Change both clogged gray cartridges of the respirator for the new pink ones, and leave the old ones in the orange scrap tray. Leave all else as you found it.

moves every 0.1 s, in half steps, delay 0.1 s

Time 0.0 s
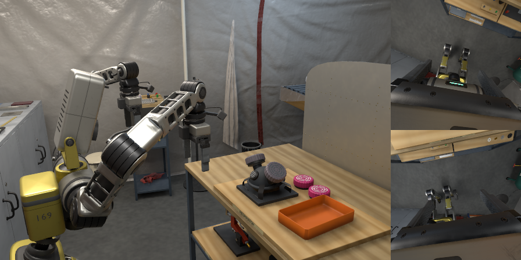C518 R498609498500600500546500411110e458579443 L440601561500600500546500411110e386568603

hold
R500496500 L500496500
R500484500e500484500 L500484500e500484500
R500470500e500468500 L500470500e500466500
R500456500e500458500 L500456500e500458500
R500448500e499456504 L500448500e502458498
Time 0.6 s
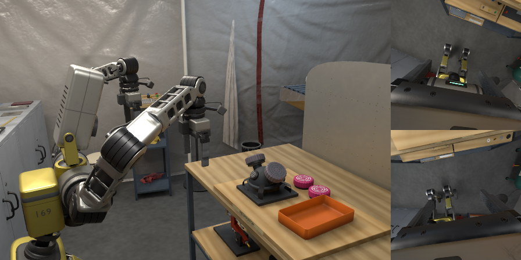C518 R498603498500600500546500411110e458573443 L440594561500600500546500411110e386562603

R500452500e498456502 L500452500e502458498
R500458500e500458500 L500458500e500458500
R500458500e500458500 L500458500e500458500
R500458500e500458500 L500458500e500458500
R500460500e500458500 L500460500e500458500
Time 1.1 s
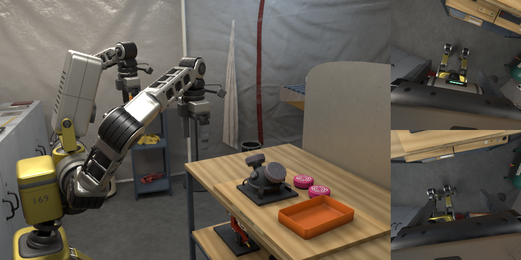C518 R498590498500600500546500411110e458562444 L440581561500600500546500411110e386551603

R500460500e500458500 L500460500e500458500
R500462500e500460498 L500462500e500460502
R500470500e501464496 L500470500e499460504
R500484500e503478495 L500486500e499474504
Re502492498
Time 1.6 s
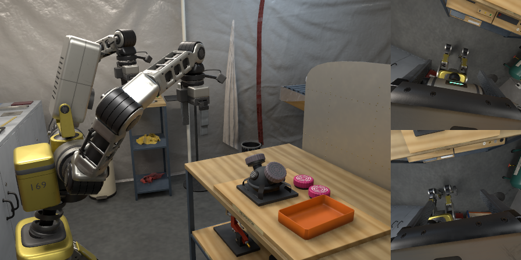C518 R498581498500600500546500411110e458552443 L440573561500600500546500411110e386540604

L500500500
R500500500
hold
hold
B503500505
B509500516
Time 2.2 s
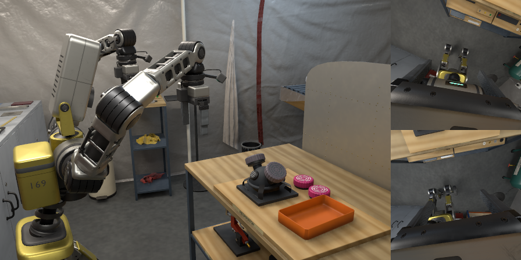C518 R498582498500600500546500411110e459552444 L440573561500600500546500411110e386540604

B518500530
R503500503 B526501543
B532502554
R501500504 L499500504 B537502563
B541502569
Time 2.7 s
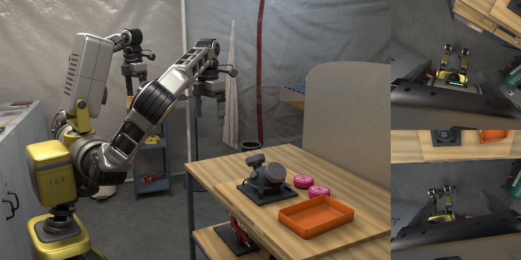C518 R512582526500600500561500421110e483552466 L444573578500600500561500421110e384540611

B543503572
R500500502 B543503572
B541503570
B537503564
B532502556
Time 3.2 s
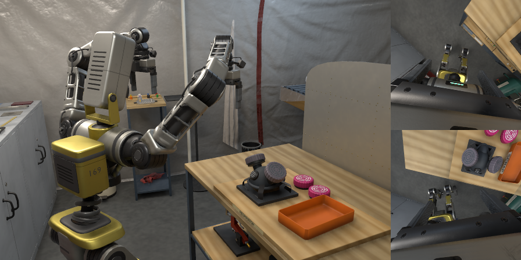C518 R525582574500600500580500440110e512552507 L445573605500600500580500440110e378540621

B526501545
B519501533
L502500498 B511500519
R499498496
R501500494
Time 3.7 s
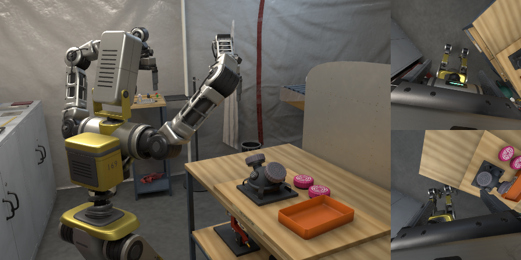C518 R526582593500600500586500449110e521552526 L443573616500600500586500449110e375540624

R501500496
hold
hold
hold
hold
R505506493502516502488
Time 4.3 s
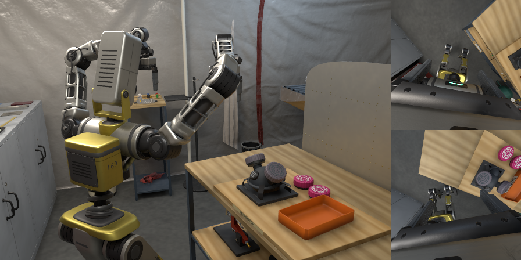C518 R526582592500600500586500448110e520552525 L443573616500600500586500448110e375540624

R513514483505536503500
R520522471507558505500
R524526462508574507500
R528528459508582508500
R528530459508582510500
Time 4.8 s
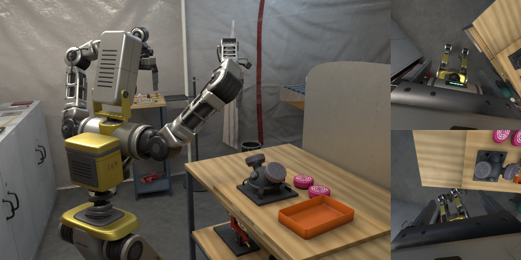C518 R530587585497600506552507415098e522557513 L443573616500600500586500448110e375540624

R528530459507582513500
R528530459505584515500
R528530459506584517500
R528530459504582518500
R528530459502582520500
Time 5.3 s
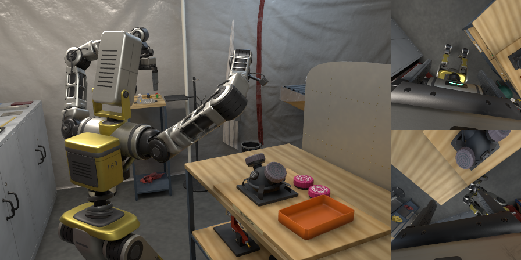C518 R538595574492598517475515404098e524567499 L443573616500600500586500448110e375540624

R528528461502582520500e494536456
R528528459503582522500e488532457
R528530459501580524500e485526460
R528530459500580527500e480518464
R530530459500580527500e472506467
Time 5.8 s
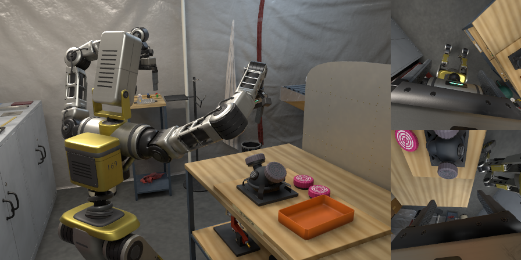C518 R546603563488596527413503450098e521576487 L443573616500600500586500448110e375540624

R530528459498578529500
R528528459499578531500
R528530459497578531500
R527530457497578533500
R528530459498576535500
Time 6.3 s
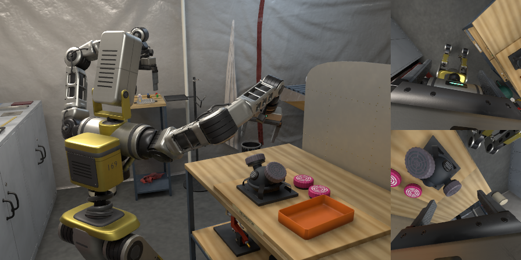C518 R554611552484592536406475522098e512574481 L443573616500600500586500448110e375541624

R528528459496574538500
R528528459494574538500
R528530459494574538500
R528530459493572541500
R528528459493570543500
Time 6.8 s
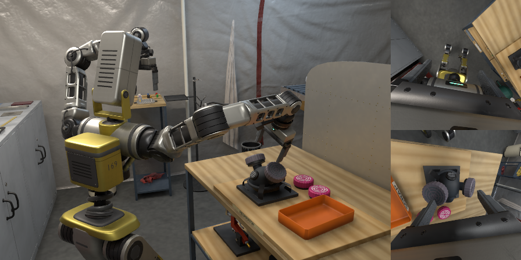C518 R561620541481587546457451576098e509571480 L443573616500600500586500448110e375541624

R528528461494568544500
R527526463493562541500
R519520473494544530500
R509510484498526517500
R503504493497512507500
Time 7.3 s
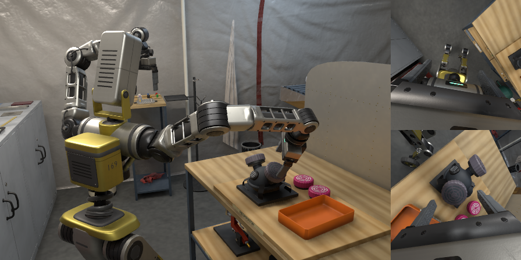C518 R568626532477582553520451585098e512570483 L444573616500600500586500448110e375541624

hold
R500500500500500500500
hold
R500502502500500500496
R496516511498504502500
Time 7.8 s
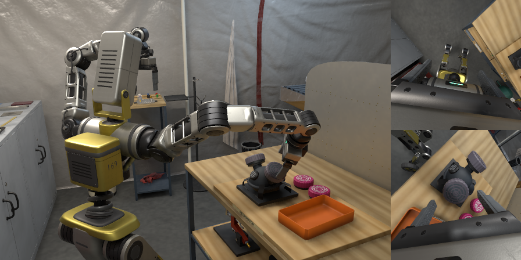C518 R568626531477582553524452584098e512570483 L443573616500600500586500448110e375541624

R492532518497510507500
R487544525497508507500
R486548530498504502500
R491538525
R495522515
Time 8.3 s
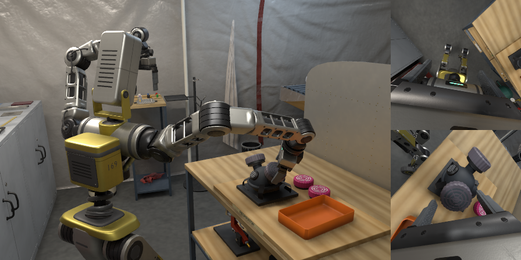C518 R565636537477582553530454584094e513571483 L444573616500600500586500448110e375541624

R497510507
hold
hold
R500498500500500500466
hold
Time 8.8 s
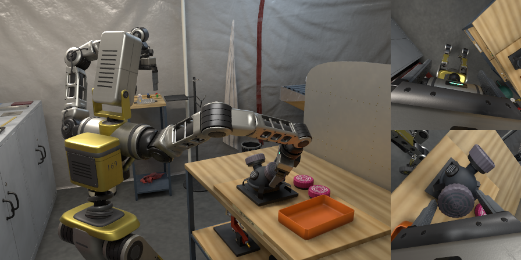C518 R565638538477582553530454584093e514571483 L443573616500600500586500448110e375540624

R500500500
hold
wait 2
R500500500506482488500
R500500500513460475500
R500500500518436459500
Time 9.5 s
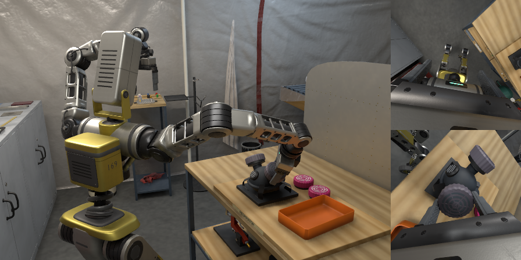C518 R565638538477582553519451585073e514573482 L443573616500600500586500448110e375541624

R500500500523418448500
R500500500526410441500
R500500500526410441500
R500500500524410441500
R500500500524410441500
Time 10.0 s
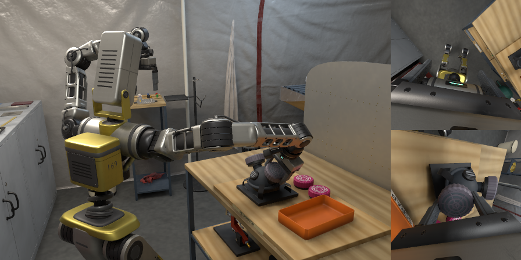C518 R565638538477582553434447553073e514583477 L444573616500600500586500448110e375541624

R500500500526410441500
R500500500524410441500
R500500500524410441500
R500500500526410441500
R500500500526410441500
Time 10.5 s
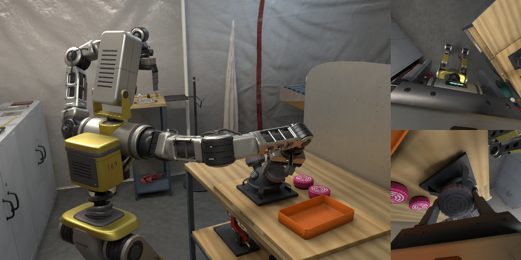C518 R565638538477582553405493469073e514592474 L444573616500600500586500448110e375541624

R500498500524410441500
R502498498524412441500
R502496498525416445500
R502496498519434457500
R502494498512458473500
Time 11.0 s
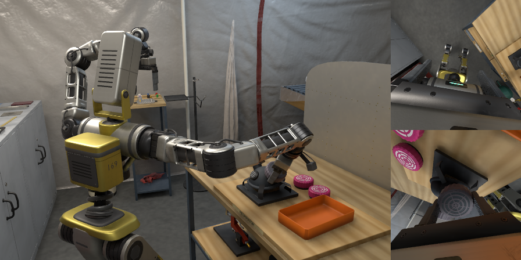C518 R565637538477582553466544417073e515598474 L443573616500600500586500448110e375541624

R502494498505480487500
hold
R500500500
hold
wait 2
R504488491
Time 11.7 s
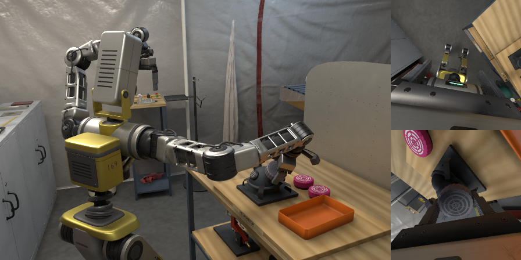C518 R565637538477582552481549415073e515599474 L444573616500600500586500448110e375540624

R508478482
R513482466493500497500
R516494453485500495500
R521512440477502491500
R524526431473504488500
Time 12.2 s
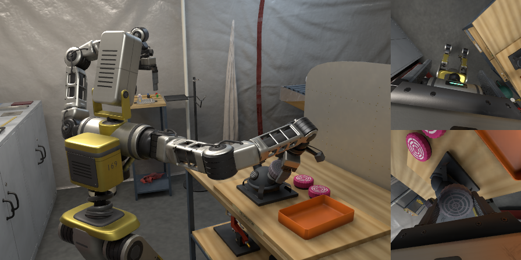C518 R569634529480586546482543412073e515597474 L444573616500600500586500448110e375540624

R525532429469504489500
R527534428467502489500
R527534428468502487500e498494498
R525532427468502487500
R523530429470504486500
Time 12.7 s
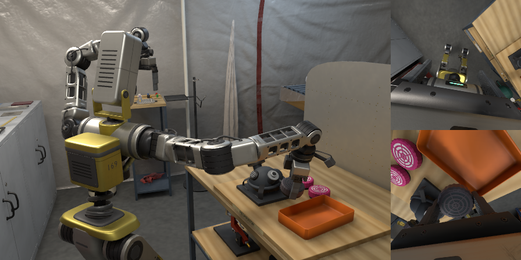C518 R576643509492598520484518403073e513594473 L444573616500600500586500448110e375540624

R523528436471504488500
R516520453480502492500
R510512471487500495500
R505504487
hold
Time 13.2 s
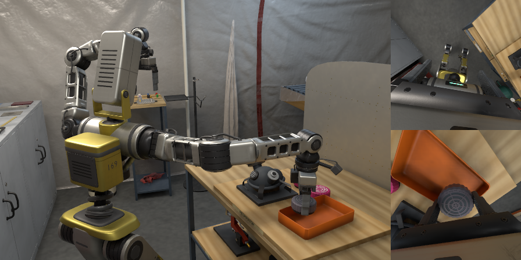C518 R580649496500600500483500402073e512592473 L444573616500600500586500448110e375540624

R500500500
hold
R500502500
R502514498500502500500
R503530497
R503544497
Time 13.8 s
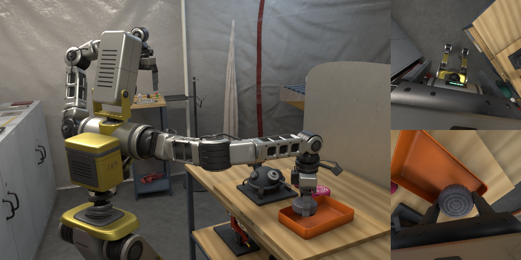C518 R581651496500600500482500402073e513593473 L443573616500600500586500448110e375540624

R500548500
R500540500
R500526500
R500512500
R500504500500500500514
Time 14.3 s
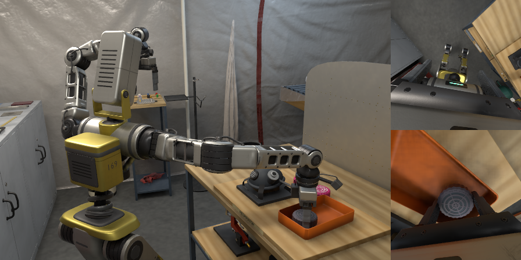C518 R581661496500600500482500402073e513594473 L444573616500600500586500448110e375540624

hold
hold
hold
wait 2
R500482500
R500462502e495500497
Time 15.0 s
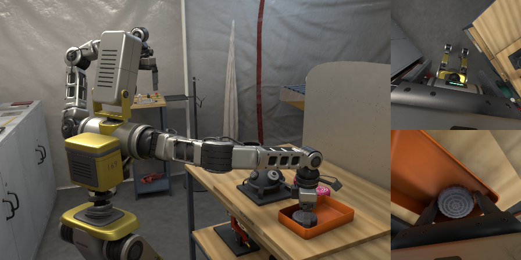C518 R581660496500600500482500402087e513594473 L444573616500600500586500448110e375540624

R507446515500504500500
R517442531500510500511
R533462558500518500500
R547488582500524500500
R551500593500526500500
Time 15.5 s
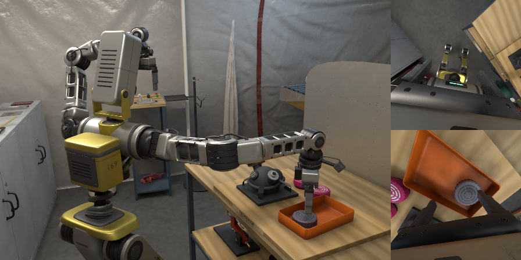C518 R588649508500600500470500405098e521595480 L443573616500600500586500448110e375540624

R551500593500526500500
R551500591500526500500
R551500591500526500500
R550500587500524498500
R546500578500522498500
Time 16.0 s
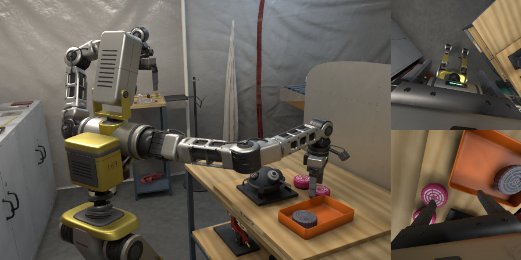C518 R602649533500600500447500415098e538607501 L444573616500600500586500448110e375540624

R533498556500516500500
R520498534500508498500
R509500514500504498500
R503500503
R500500500
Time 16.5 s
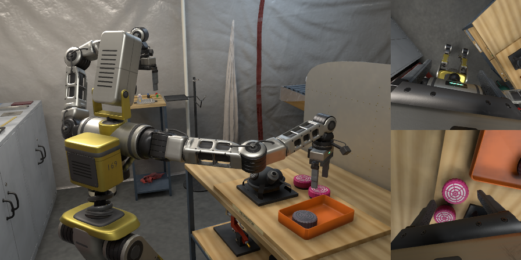C518 R606648541500600500440500420098e543611513 L443573616500600500586500448110e375540624

hold
R500504500500498500496
R502518500
R502536500
R502548500
R502554502
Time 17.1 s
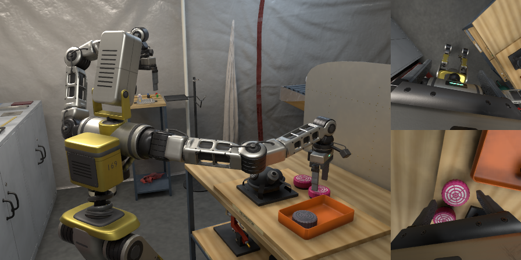C518 R607654541500600500441500419094e542612512 L444573616500600500586500448110e375540624

R500544502
R500526500
R500510498
R500504500
hold
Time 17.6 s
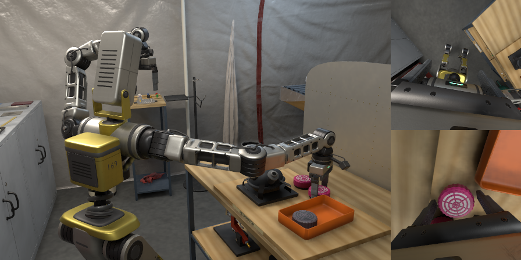C518 R607662541500600500441500419094e542613511 L443573616500600500586500448110e375540624

R500500500500500500466
hold
hold
hold
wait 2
R500482500
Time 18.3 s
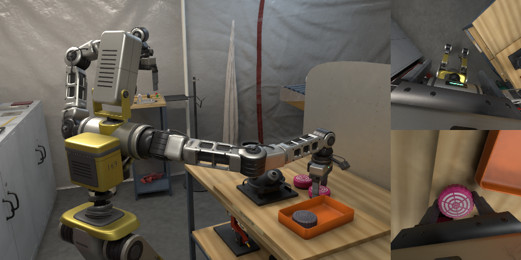C518 R607662541500600500441500419073e542613511 L444573616500600500586500448110e375540624

R496462501502500500500
R487442499504500501500
R477428497509500504500
R460426495516500507500
R443432492523500509500
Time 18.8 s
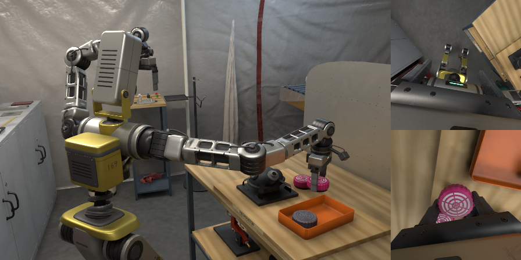C518 R603648541498600505441503419073e540609506 L444573616500600500586500448110e375540624

R430442491527500512500
R422454491530500516500e454460420
R420464489532500515500e446464422
R420472489534500515500
R418482490532500515500
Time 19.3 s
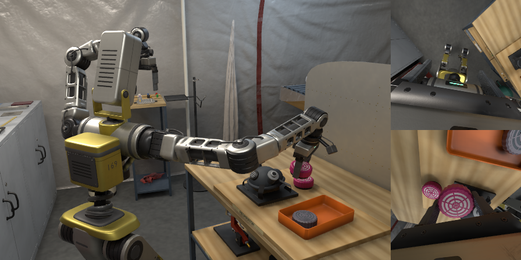C518 R586636539489595528440516422073e531600489 L444573616500600500586500448110e375540624

R422490491532500515500
R435500492527500512500
R451506492521500510500
R472506496512500506500
hold
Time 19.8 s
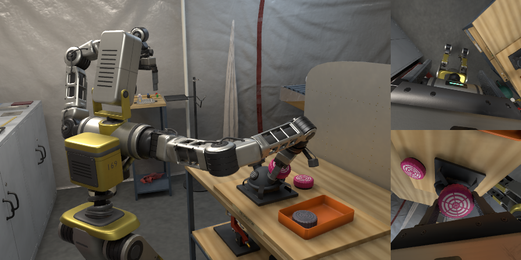C518 R566634536478582552437529428073e515596474 L443573616500600500586500448110e375540624

hold
hold
hold
R498506502
R497512507
R498514509
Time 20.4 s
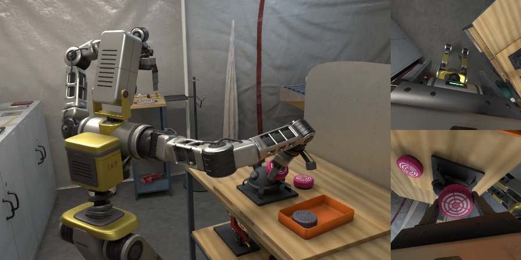C518 R566635536478582553437529428073e515596474 L443573616500600500586500448110e375540624

R498512509
R495510507
R497510507498504502500
R498506502493522516500
R498506502488544529500
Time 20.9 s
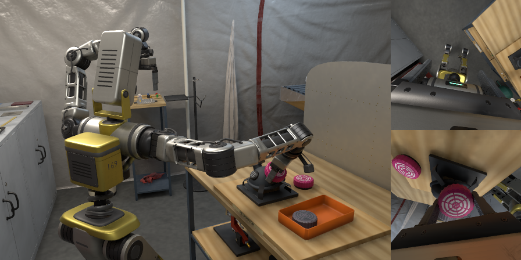C518 R565638538477582553434527430073e515596474 L443573616500600500586500448110e375540624

R498506502481566543500
R498504502477584554500
R498504502476590559500
R498504502476590559500
R498504502476592559500
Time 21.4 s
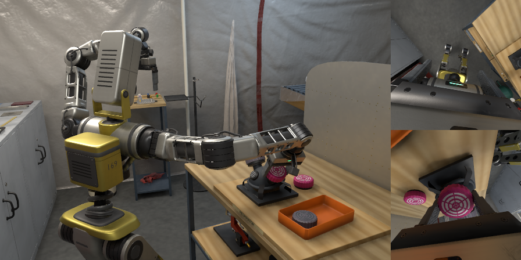C518 R565638538477582553403486481073e514591475 L443573616500600500586500448110e375540624

R498504502474592559500
R498504502474592559500
R498504502476592559500e501472512
R500504502476592559500
R500504502474592559500
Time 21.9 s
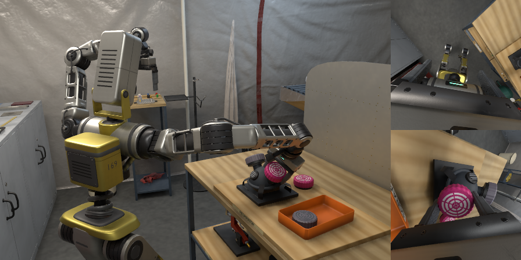C518 R565638538478582553452444567073e513580478 L443573616500600500586500449110e375540624

R500504502474592559500
R500504502476588557500
R500504502480576549500
R500504502484560538500
R500504502488544529500
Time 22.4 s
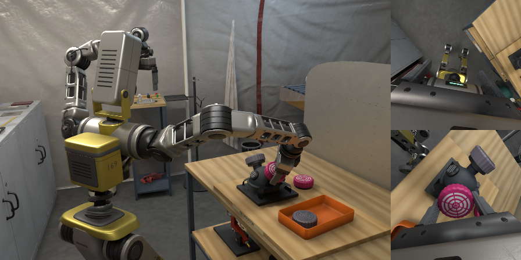C518 R565638538477582552540459582073e514570484 L443573616500600500586500448110e375540624

R500502502493534522500
R500502502493526516500
R500502502495520513500
R500502502496516509500
R500502502498514509500
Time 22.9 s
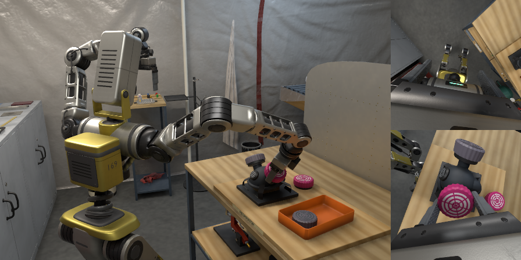C518 R565638538477582552564472572073e514568486 L443573616500600500586500448110e375540624

R500500500500498500500
hold
hold
hold
hold
R500500500500498500525
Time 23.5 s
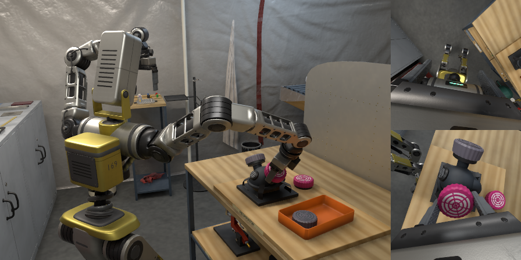C518 R565638538477582553565472571073e514568486 L443573616500600500586500448110e375540624

hold
hold
hold
R502498498
R504486491
R507472484498500498500
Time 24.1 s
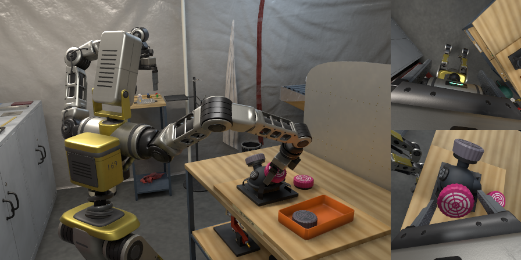C518 R565638538477582552564472572098e514568486 L443573616500600500586500448110e375540624

R507456484493500495500
R504448489486500493500
R496460509477500491500
R487478532471500488500e482456531
R482488541466500487500e486462530
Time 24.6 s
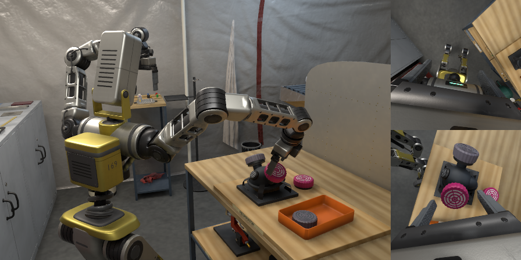C518 R565627537482590541562478575098e509559491 L443573616500600500586500448110e375540624

R482490541466500485500e489468531
R482494541468500485500e493470534
R482496541468502487500e497472540
R482496541468502487500e502474545
R482498539468500487500e505476548
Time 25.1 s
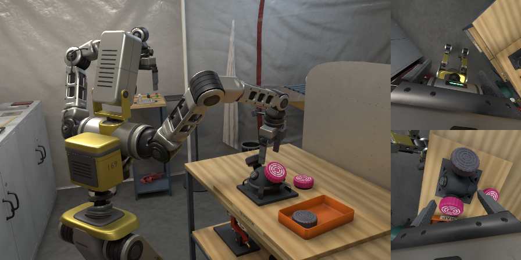C518 R560625548495599511561494579098e508550502 L443573616500600500586500448110e375540624

R482500539468500487500e506476554
R482502539468500487500e510480561
R482504541468500485500e512486565
R482504541468500485500e520494563
R482506539468500487500e528504561
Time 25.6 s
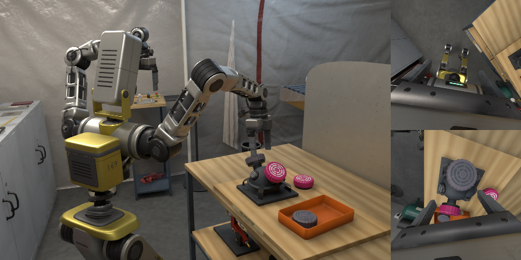C518 R555625559510597479561511578098e511546518 L443573616500600500586500448110e375540624

R484508538468500487500e533510564
R482508541468500487500e536518568
R482506541468500487500e536524568
R487506532475500489500e528524553
R492504520484500493500e518518535
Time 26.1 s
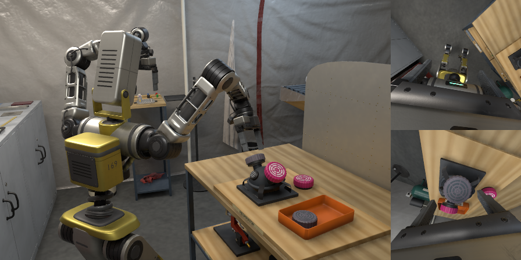C518 R551627570522585451563526573098e519550536 L443573616500600500586500449110e375540624

R496502509e510508516
hold
R500500500500500500500
hold
R502502498500500500496
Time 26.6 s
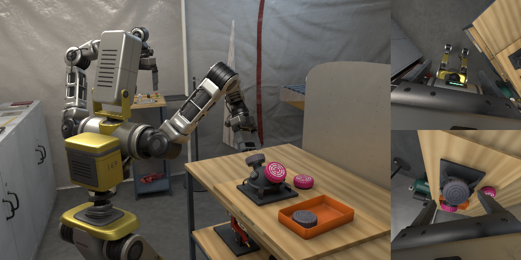C518 R550627572523582447564528571098e521551538 L443573616500600500586500448110e375540624

R504514489e515514486
R508528480e531530475
R512540473500500502500e542542468
R514542472e544548466
R511534477e533542472
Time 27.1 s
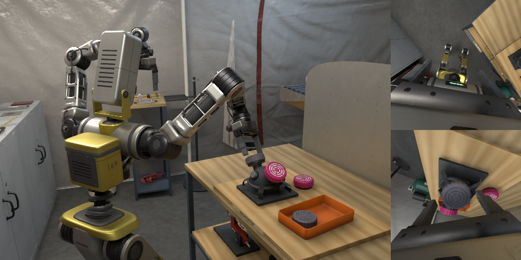C518 R552633568523582447564528571094e526557533 L444573616500600500586500448110e375540624

R505522487e519526484
Re507512494
R500502498
hold
R502500500498500500466
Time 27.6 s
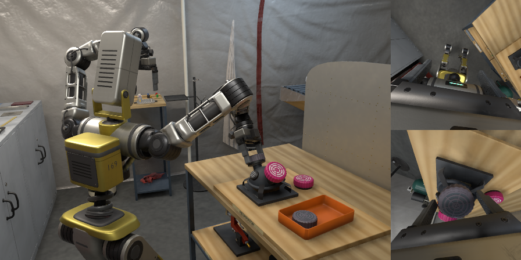C518 R553638565523582448564528572094e531563529 L443573616500600500586500449110e375540624

hold
hold
hold
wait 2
R500500500495482513500
R500500500490460527500
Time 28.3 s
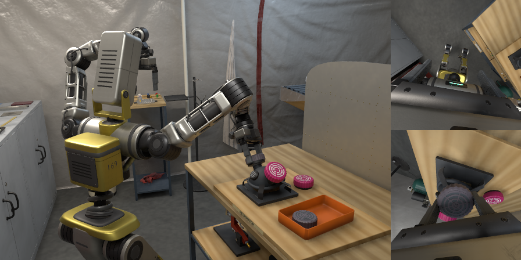C518 R553638565523582447563529572073e531563529 L443573616500600500586500448110e375540624

R498500500483436543500
R498500500477418554500
R498500500476410559500
R498498500476410559500
R498498500474410559500
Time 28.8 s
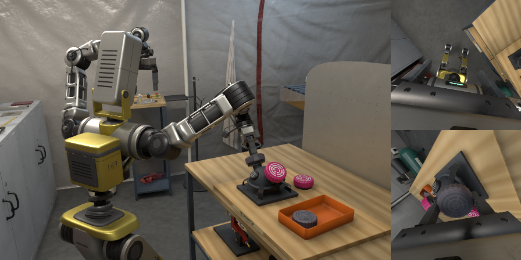C518 R553638565523582447487556581073e533566527 L444573616500600500586500448110e375540624

R498498500474410559500e510518492
R498498500474410559500e505508497
R500498500474412559500e498494502
R500498500474412559500
R500498500474410559500
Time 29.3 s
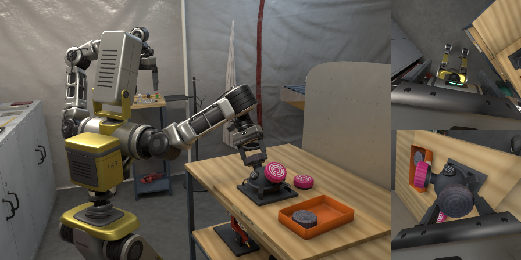C518 R553638565523582447410539521073e534568527 L443573616500600500586500448110e375540624

R500498500474410559500e497494503
R498498500474410559500
R498496500474410559500
R498496502476414557500
R498494502481436543500e498498502
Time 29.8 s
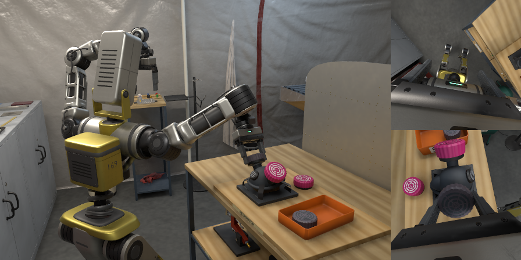C518 R553638565523582447422483440073e535569526 L444573616500600500586500448110e375540624

R498494502488460527500e490482510
R498494502493480514500
hold
R500500500
hold
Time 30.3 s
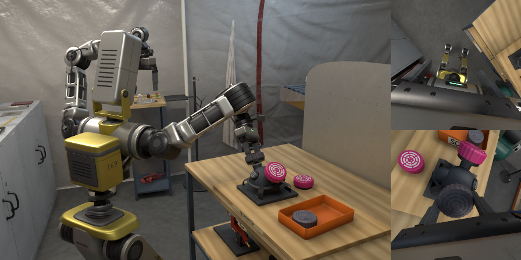C518 R553637566523582447445466424073e534567528 L444573616500600500586500448110e375540624

R498498502
R498486509
R497472513
R499456506502500502500
R508444492505498503500
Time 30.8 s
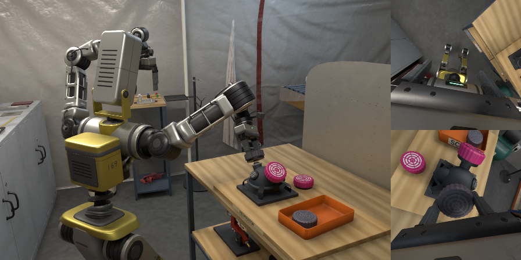C518 R552633568523582447445466424073e532564528 L444573616500600500586500448110e375540624

R526436470510498506500e477478450
R540434450512498508500e466472438
R548444438514496509500e466482430
R554462431517496511500e474498428
R559484425519496510500e478508431
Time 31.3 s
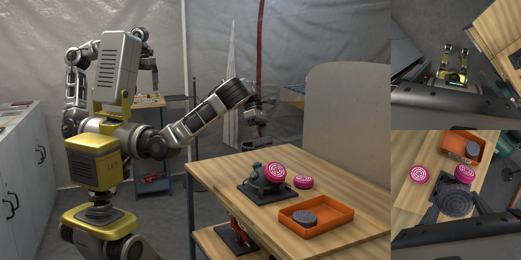C518 R562617556518589458450471418073e525561511 L443573616500600500586500448110e375540624

R560502421518494508500e487526433
R559522423516494509500e498544437
R557540426516496509500e504552446
R556552430516496509500
R553556433516494507500
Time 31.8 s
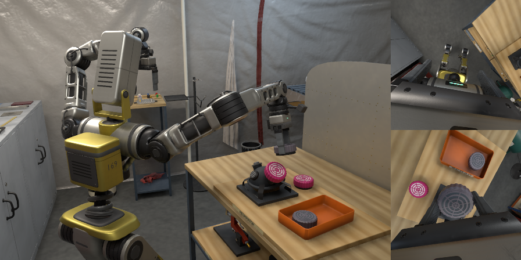C518 R578621536510596475456482412073e524572494 L444573616500600500586500448110e375541624

R551560435516496507500
R551562435514496507500
R551562435514496507500
R549560436516496507500
R546558441516496507500
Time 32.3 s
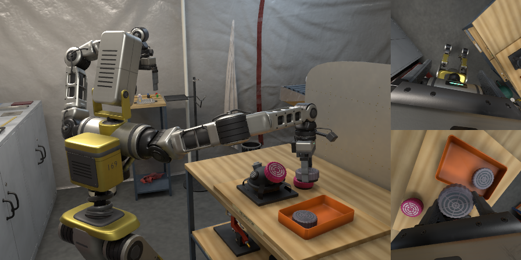C518 R592638518504599490461492408073e526583489 L444573616500600500586500448110e375540624

R543552445513496505500
R532538460509496502500
R519522475504498501500
hold
hold
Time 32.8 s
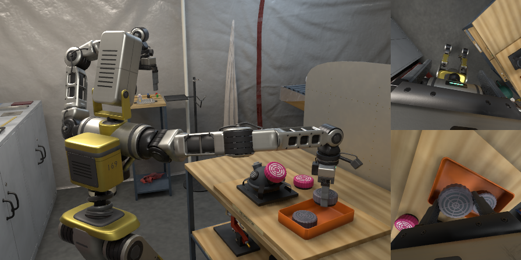C518 R600649507500600500463500407073e530591491 L444573616500600500586500448110e375540624

hold
R500500500
R502502500
R506516501
R509530504
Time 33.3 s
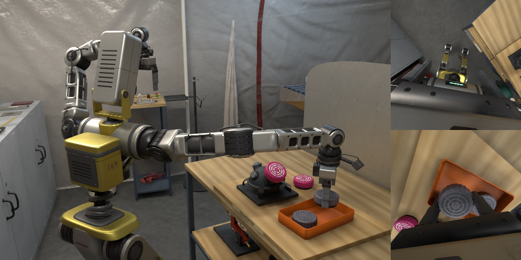C518 R601650507500600500463500407073e531591491 L443573616500600500586500448110e375540624

R507544503
R504550499
R500538500502500500500
R500524500
R500512500
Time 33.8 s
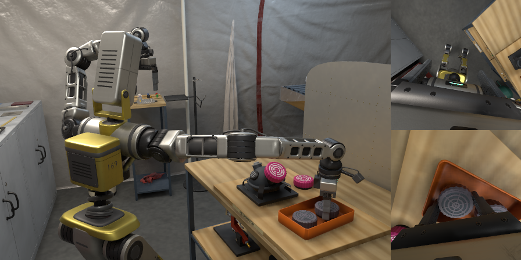C518 R602660507500600500463500407073e532595492 L444573616500600500586500448110e375540624

R500506502500500500514
hold
R500500500
hold
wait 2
R500482500
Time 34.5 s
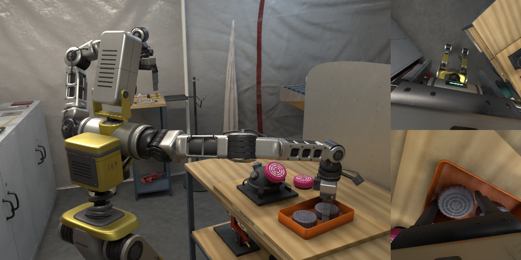C518 R602661507500600500463500407087e532595492 L443573616500600500586500448110e375540624

R500462500
R499442504
R499432515500500500511
R498446546
R496468575
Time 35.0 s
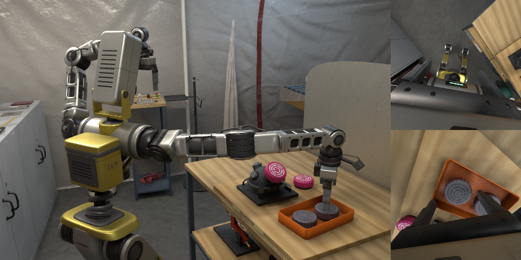C518 R602648510500600500463501407098e531593492 L443573616500600500586500448110e375540624

R495490595
R494504600e532580534
R495510597e537620555
R497508597e533606573
R496506601500500500500e528560580
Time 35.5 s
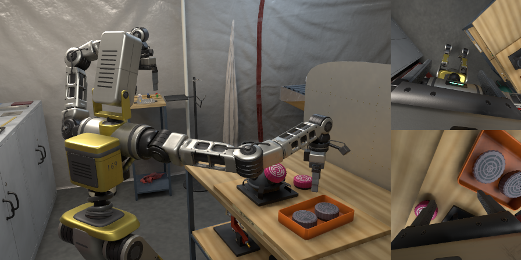C518 R600647538500600500463500407098e540614505 L444573616500600500586500448110e375540624

R494504604e522526573
R495504597e516510564
R497506587e513504561
R498504564e508500543
R499502539
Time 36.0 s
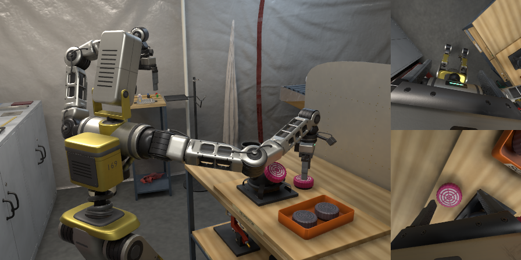C518 R599648561500600500463500407098e544617520 L444573616500600500586500448110e375540624

R498502519
hold
hold
hold
R502518500500500500496
R502536500
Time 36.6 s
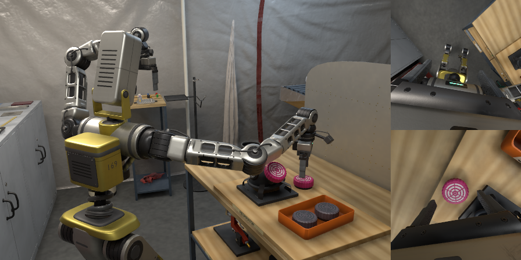C518 R599648564500600500463500407098e544618524 L443573616500600500586500448110e375540624

R502550500
R502554500
R500544500
R500528500
hold
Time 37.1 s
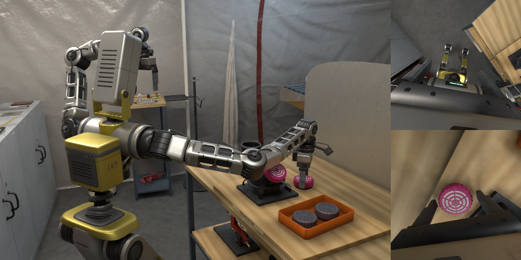C518 R599661564500600500463500407094e543621521 L444573616500600500586500448110e375540624

R500504500
R500500502502500500466
hold
hold
hold
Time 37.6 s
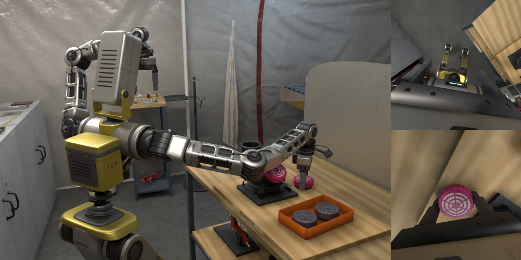C518 R599662565500600501463501407073e543622521 L444573616500600500586500448110e375540624

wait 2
R498480500
R496456499498500500500
R487434499493500497500
R478424501491500496500
R468434503489500496500
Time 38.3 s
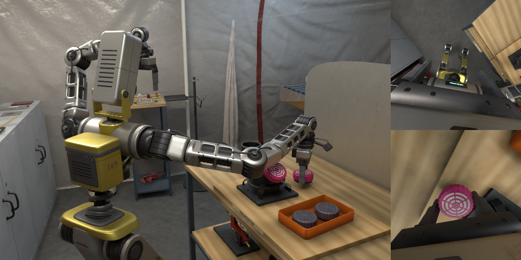C518 R598654565501600499463499407073e544619522 L444573616500600500586500448110e375540624

R464448504487500495500e502470489
R462456504487500495500e502452479
R459460501488500494500e499448478 Le500500500
R459468501487500495500e498452482 Le502500500
R462474502487500497500e497454488 Le502500500
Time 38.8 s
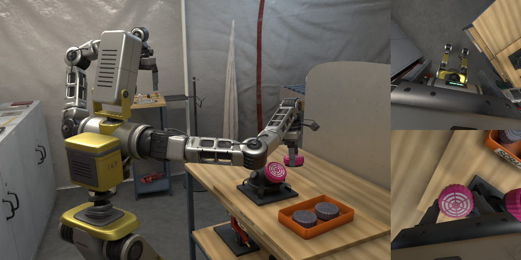C518 R587638565507599486463489408073e544607517 L443573616500600500586500448110e375540624

R462476502487500497500e496454493 Le500500500
R460476503487500495500e495454495
R455478502484500493500e493448495
R451480503482500494500e492446500
R448480503482500494500e491446506
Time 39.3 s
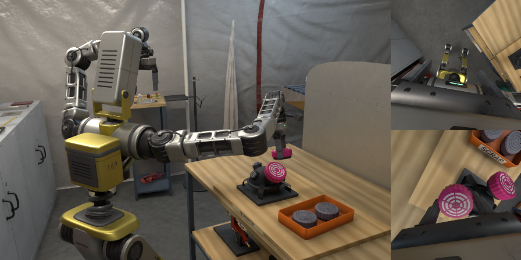C518 R575632566512595473462479410073e542594516 L444573616500600500586500448110e375540624

R441484503480500492500e490448512
R425498504473500490500e489442525
R417512504469502489500e492448537
R431522503475502491500e496468538
R455526502485500495500
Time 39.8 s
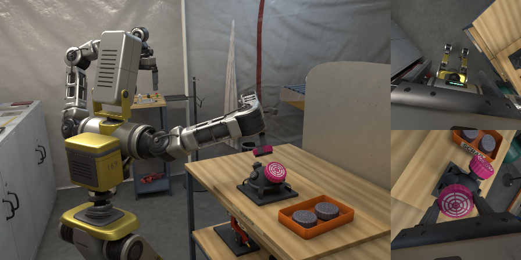C518 R558630567520586454460464416073e540582521 L443573616500600500586500448110e375540624

R480518500493500497500
R494506501
hold
hold
hold
R502506498
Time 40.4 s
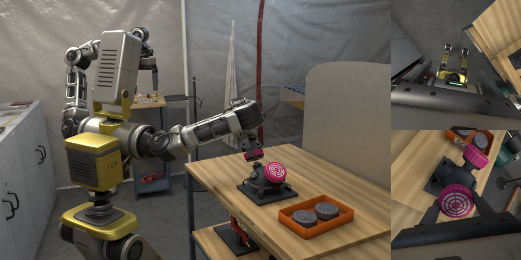C518 R552634567523582448458460419073e540580525 L444573616500600500586500448110e375540624

R503512493
R504514491
R505512493
R503510493
R503510493500504498500
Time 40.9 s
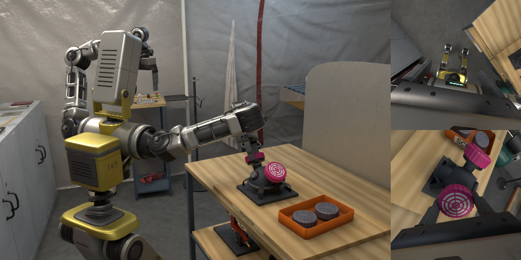C518 R553637566523582448458460419073e541582523 L444573616500600500586500448110e375540624

R501506496505522487500
R502504498512544471500
R502504498517568457500
R502504498523584448500e498496500
R502504498524590443500
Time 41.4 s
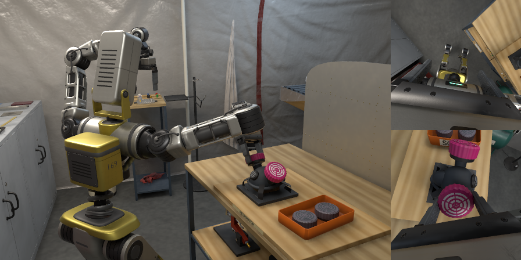C518 R553637565523582448417488445073e541582523 L443573616500600500586500448110e375540624

R502504498524592441500
R502504498524592441500
R502504498524592443500e498496500
R502504498524592443500
R502504498526592441500
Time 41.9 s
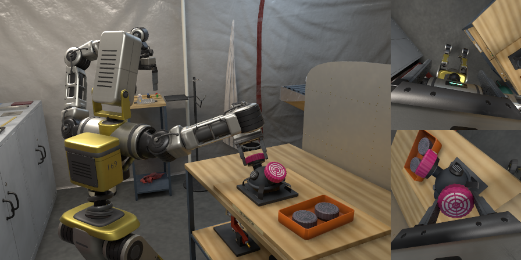C518 R553638565523582448414542528073e540581523 L443573616500600500586500448110e375541624

R502504498526594441500
R502504498526592443500e498494500
R502504498526592443500
R502504500524590443500
R502504500522576452500
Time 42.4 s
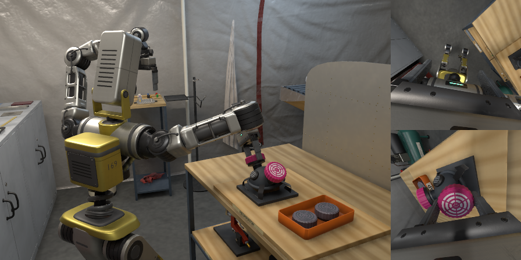C518 R553638565523582447485557581073e540580523 L443573616500600500586500448110e375540624

R502504500518560463500
R502504500512546473500
R502504500510534479500e498496498
R502504500509526484500
R502504500506520488500
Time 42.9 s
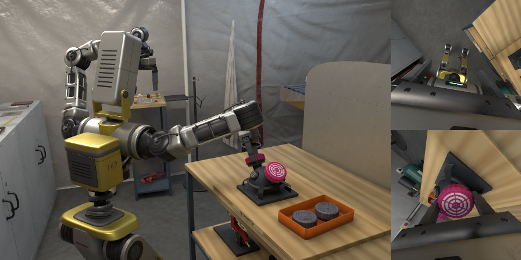C518 R553638565523582447539542582073e540580523 L443573616500600500586500449110e375541624

R502504500506516490500
R502502500505514493500
R500500500498498500500
R500500500
hold
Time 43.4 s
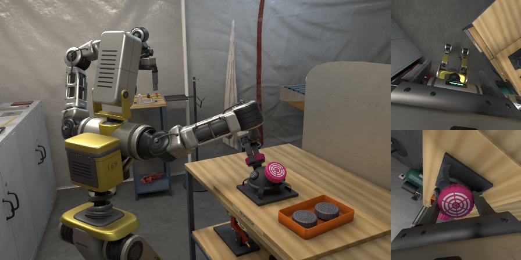C518 R553638565523582447543540581073e540580523 L444573616500600500586500448110e375541624

hold
hold
R500500500500500500525
hold
hold
hold
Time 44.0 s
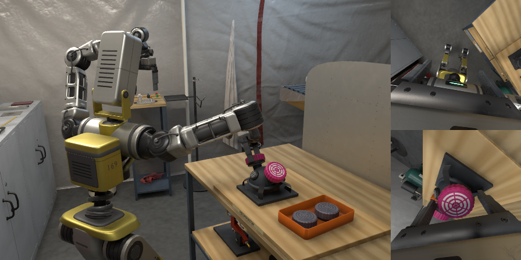C518 R553638565523582447543540581098e540580523 L443573616500600500586500448110e375541624

R498496502
R496484511
R488468521
R476450530502500502500
R457442530507500505500
R432450517516500507500
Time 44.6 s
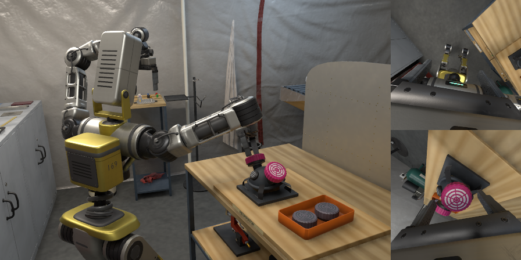C518 R549630570522583448542539582098e538575527 L444573616500600500586500448110e375541624

R415462505523500509500e490486472
R412466499523500509500e489488468
R422470501521500510500e490490475
R445480502514500507500
R469490499507500505500
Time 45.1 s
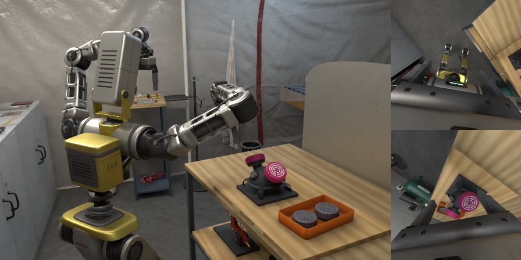C518 R528619572516592465539527588098e535572520 L443573616500600500586500448110e375540624

R487498499
hold
R500500500
hold
hold
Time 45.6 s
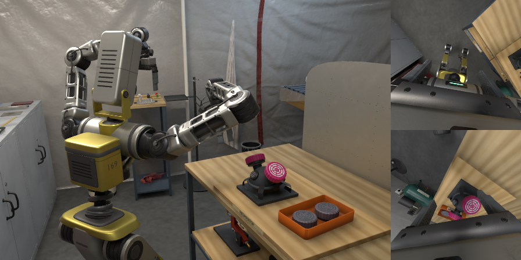C518 R525619571515593467539526588098e535572520 L444573616500600500586500448110e375540624

hold
hold
hold
hold
hold
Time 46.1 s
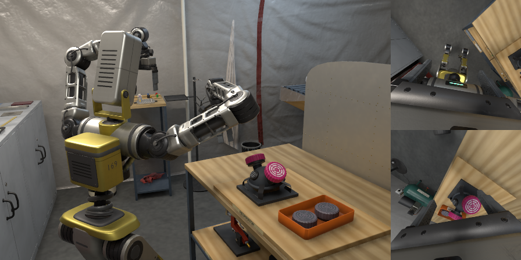C518 R526619571515593467539526588098e535572520 L443573616500600500586500448110e375540624

done
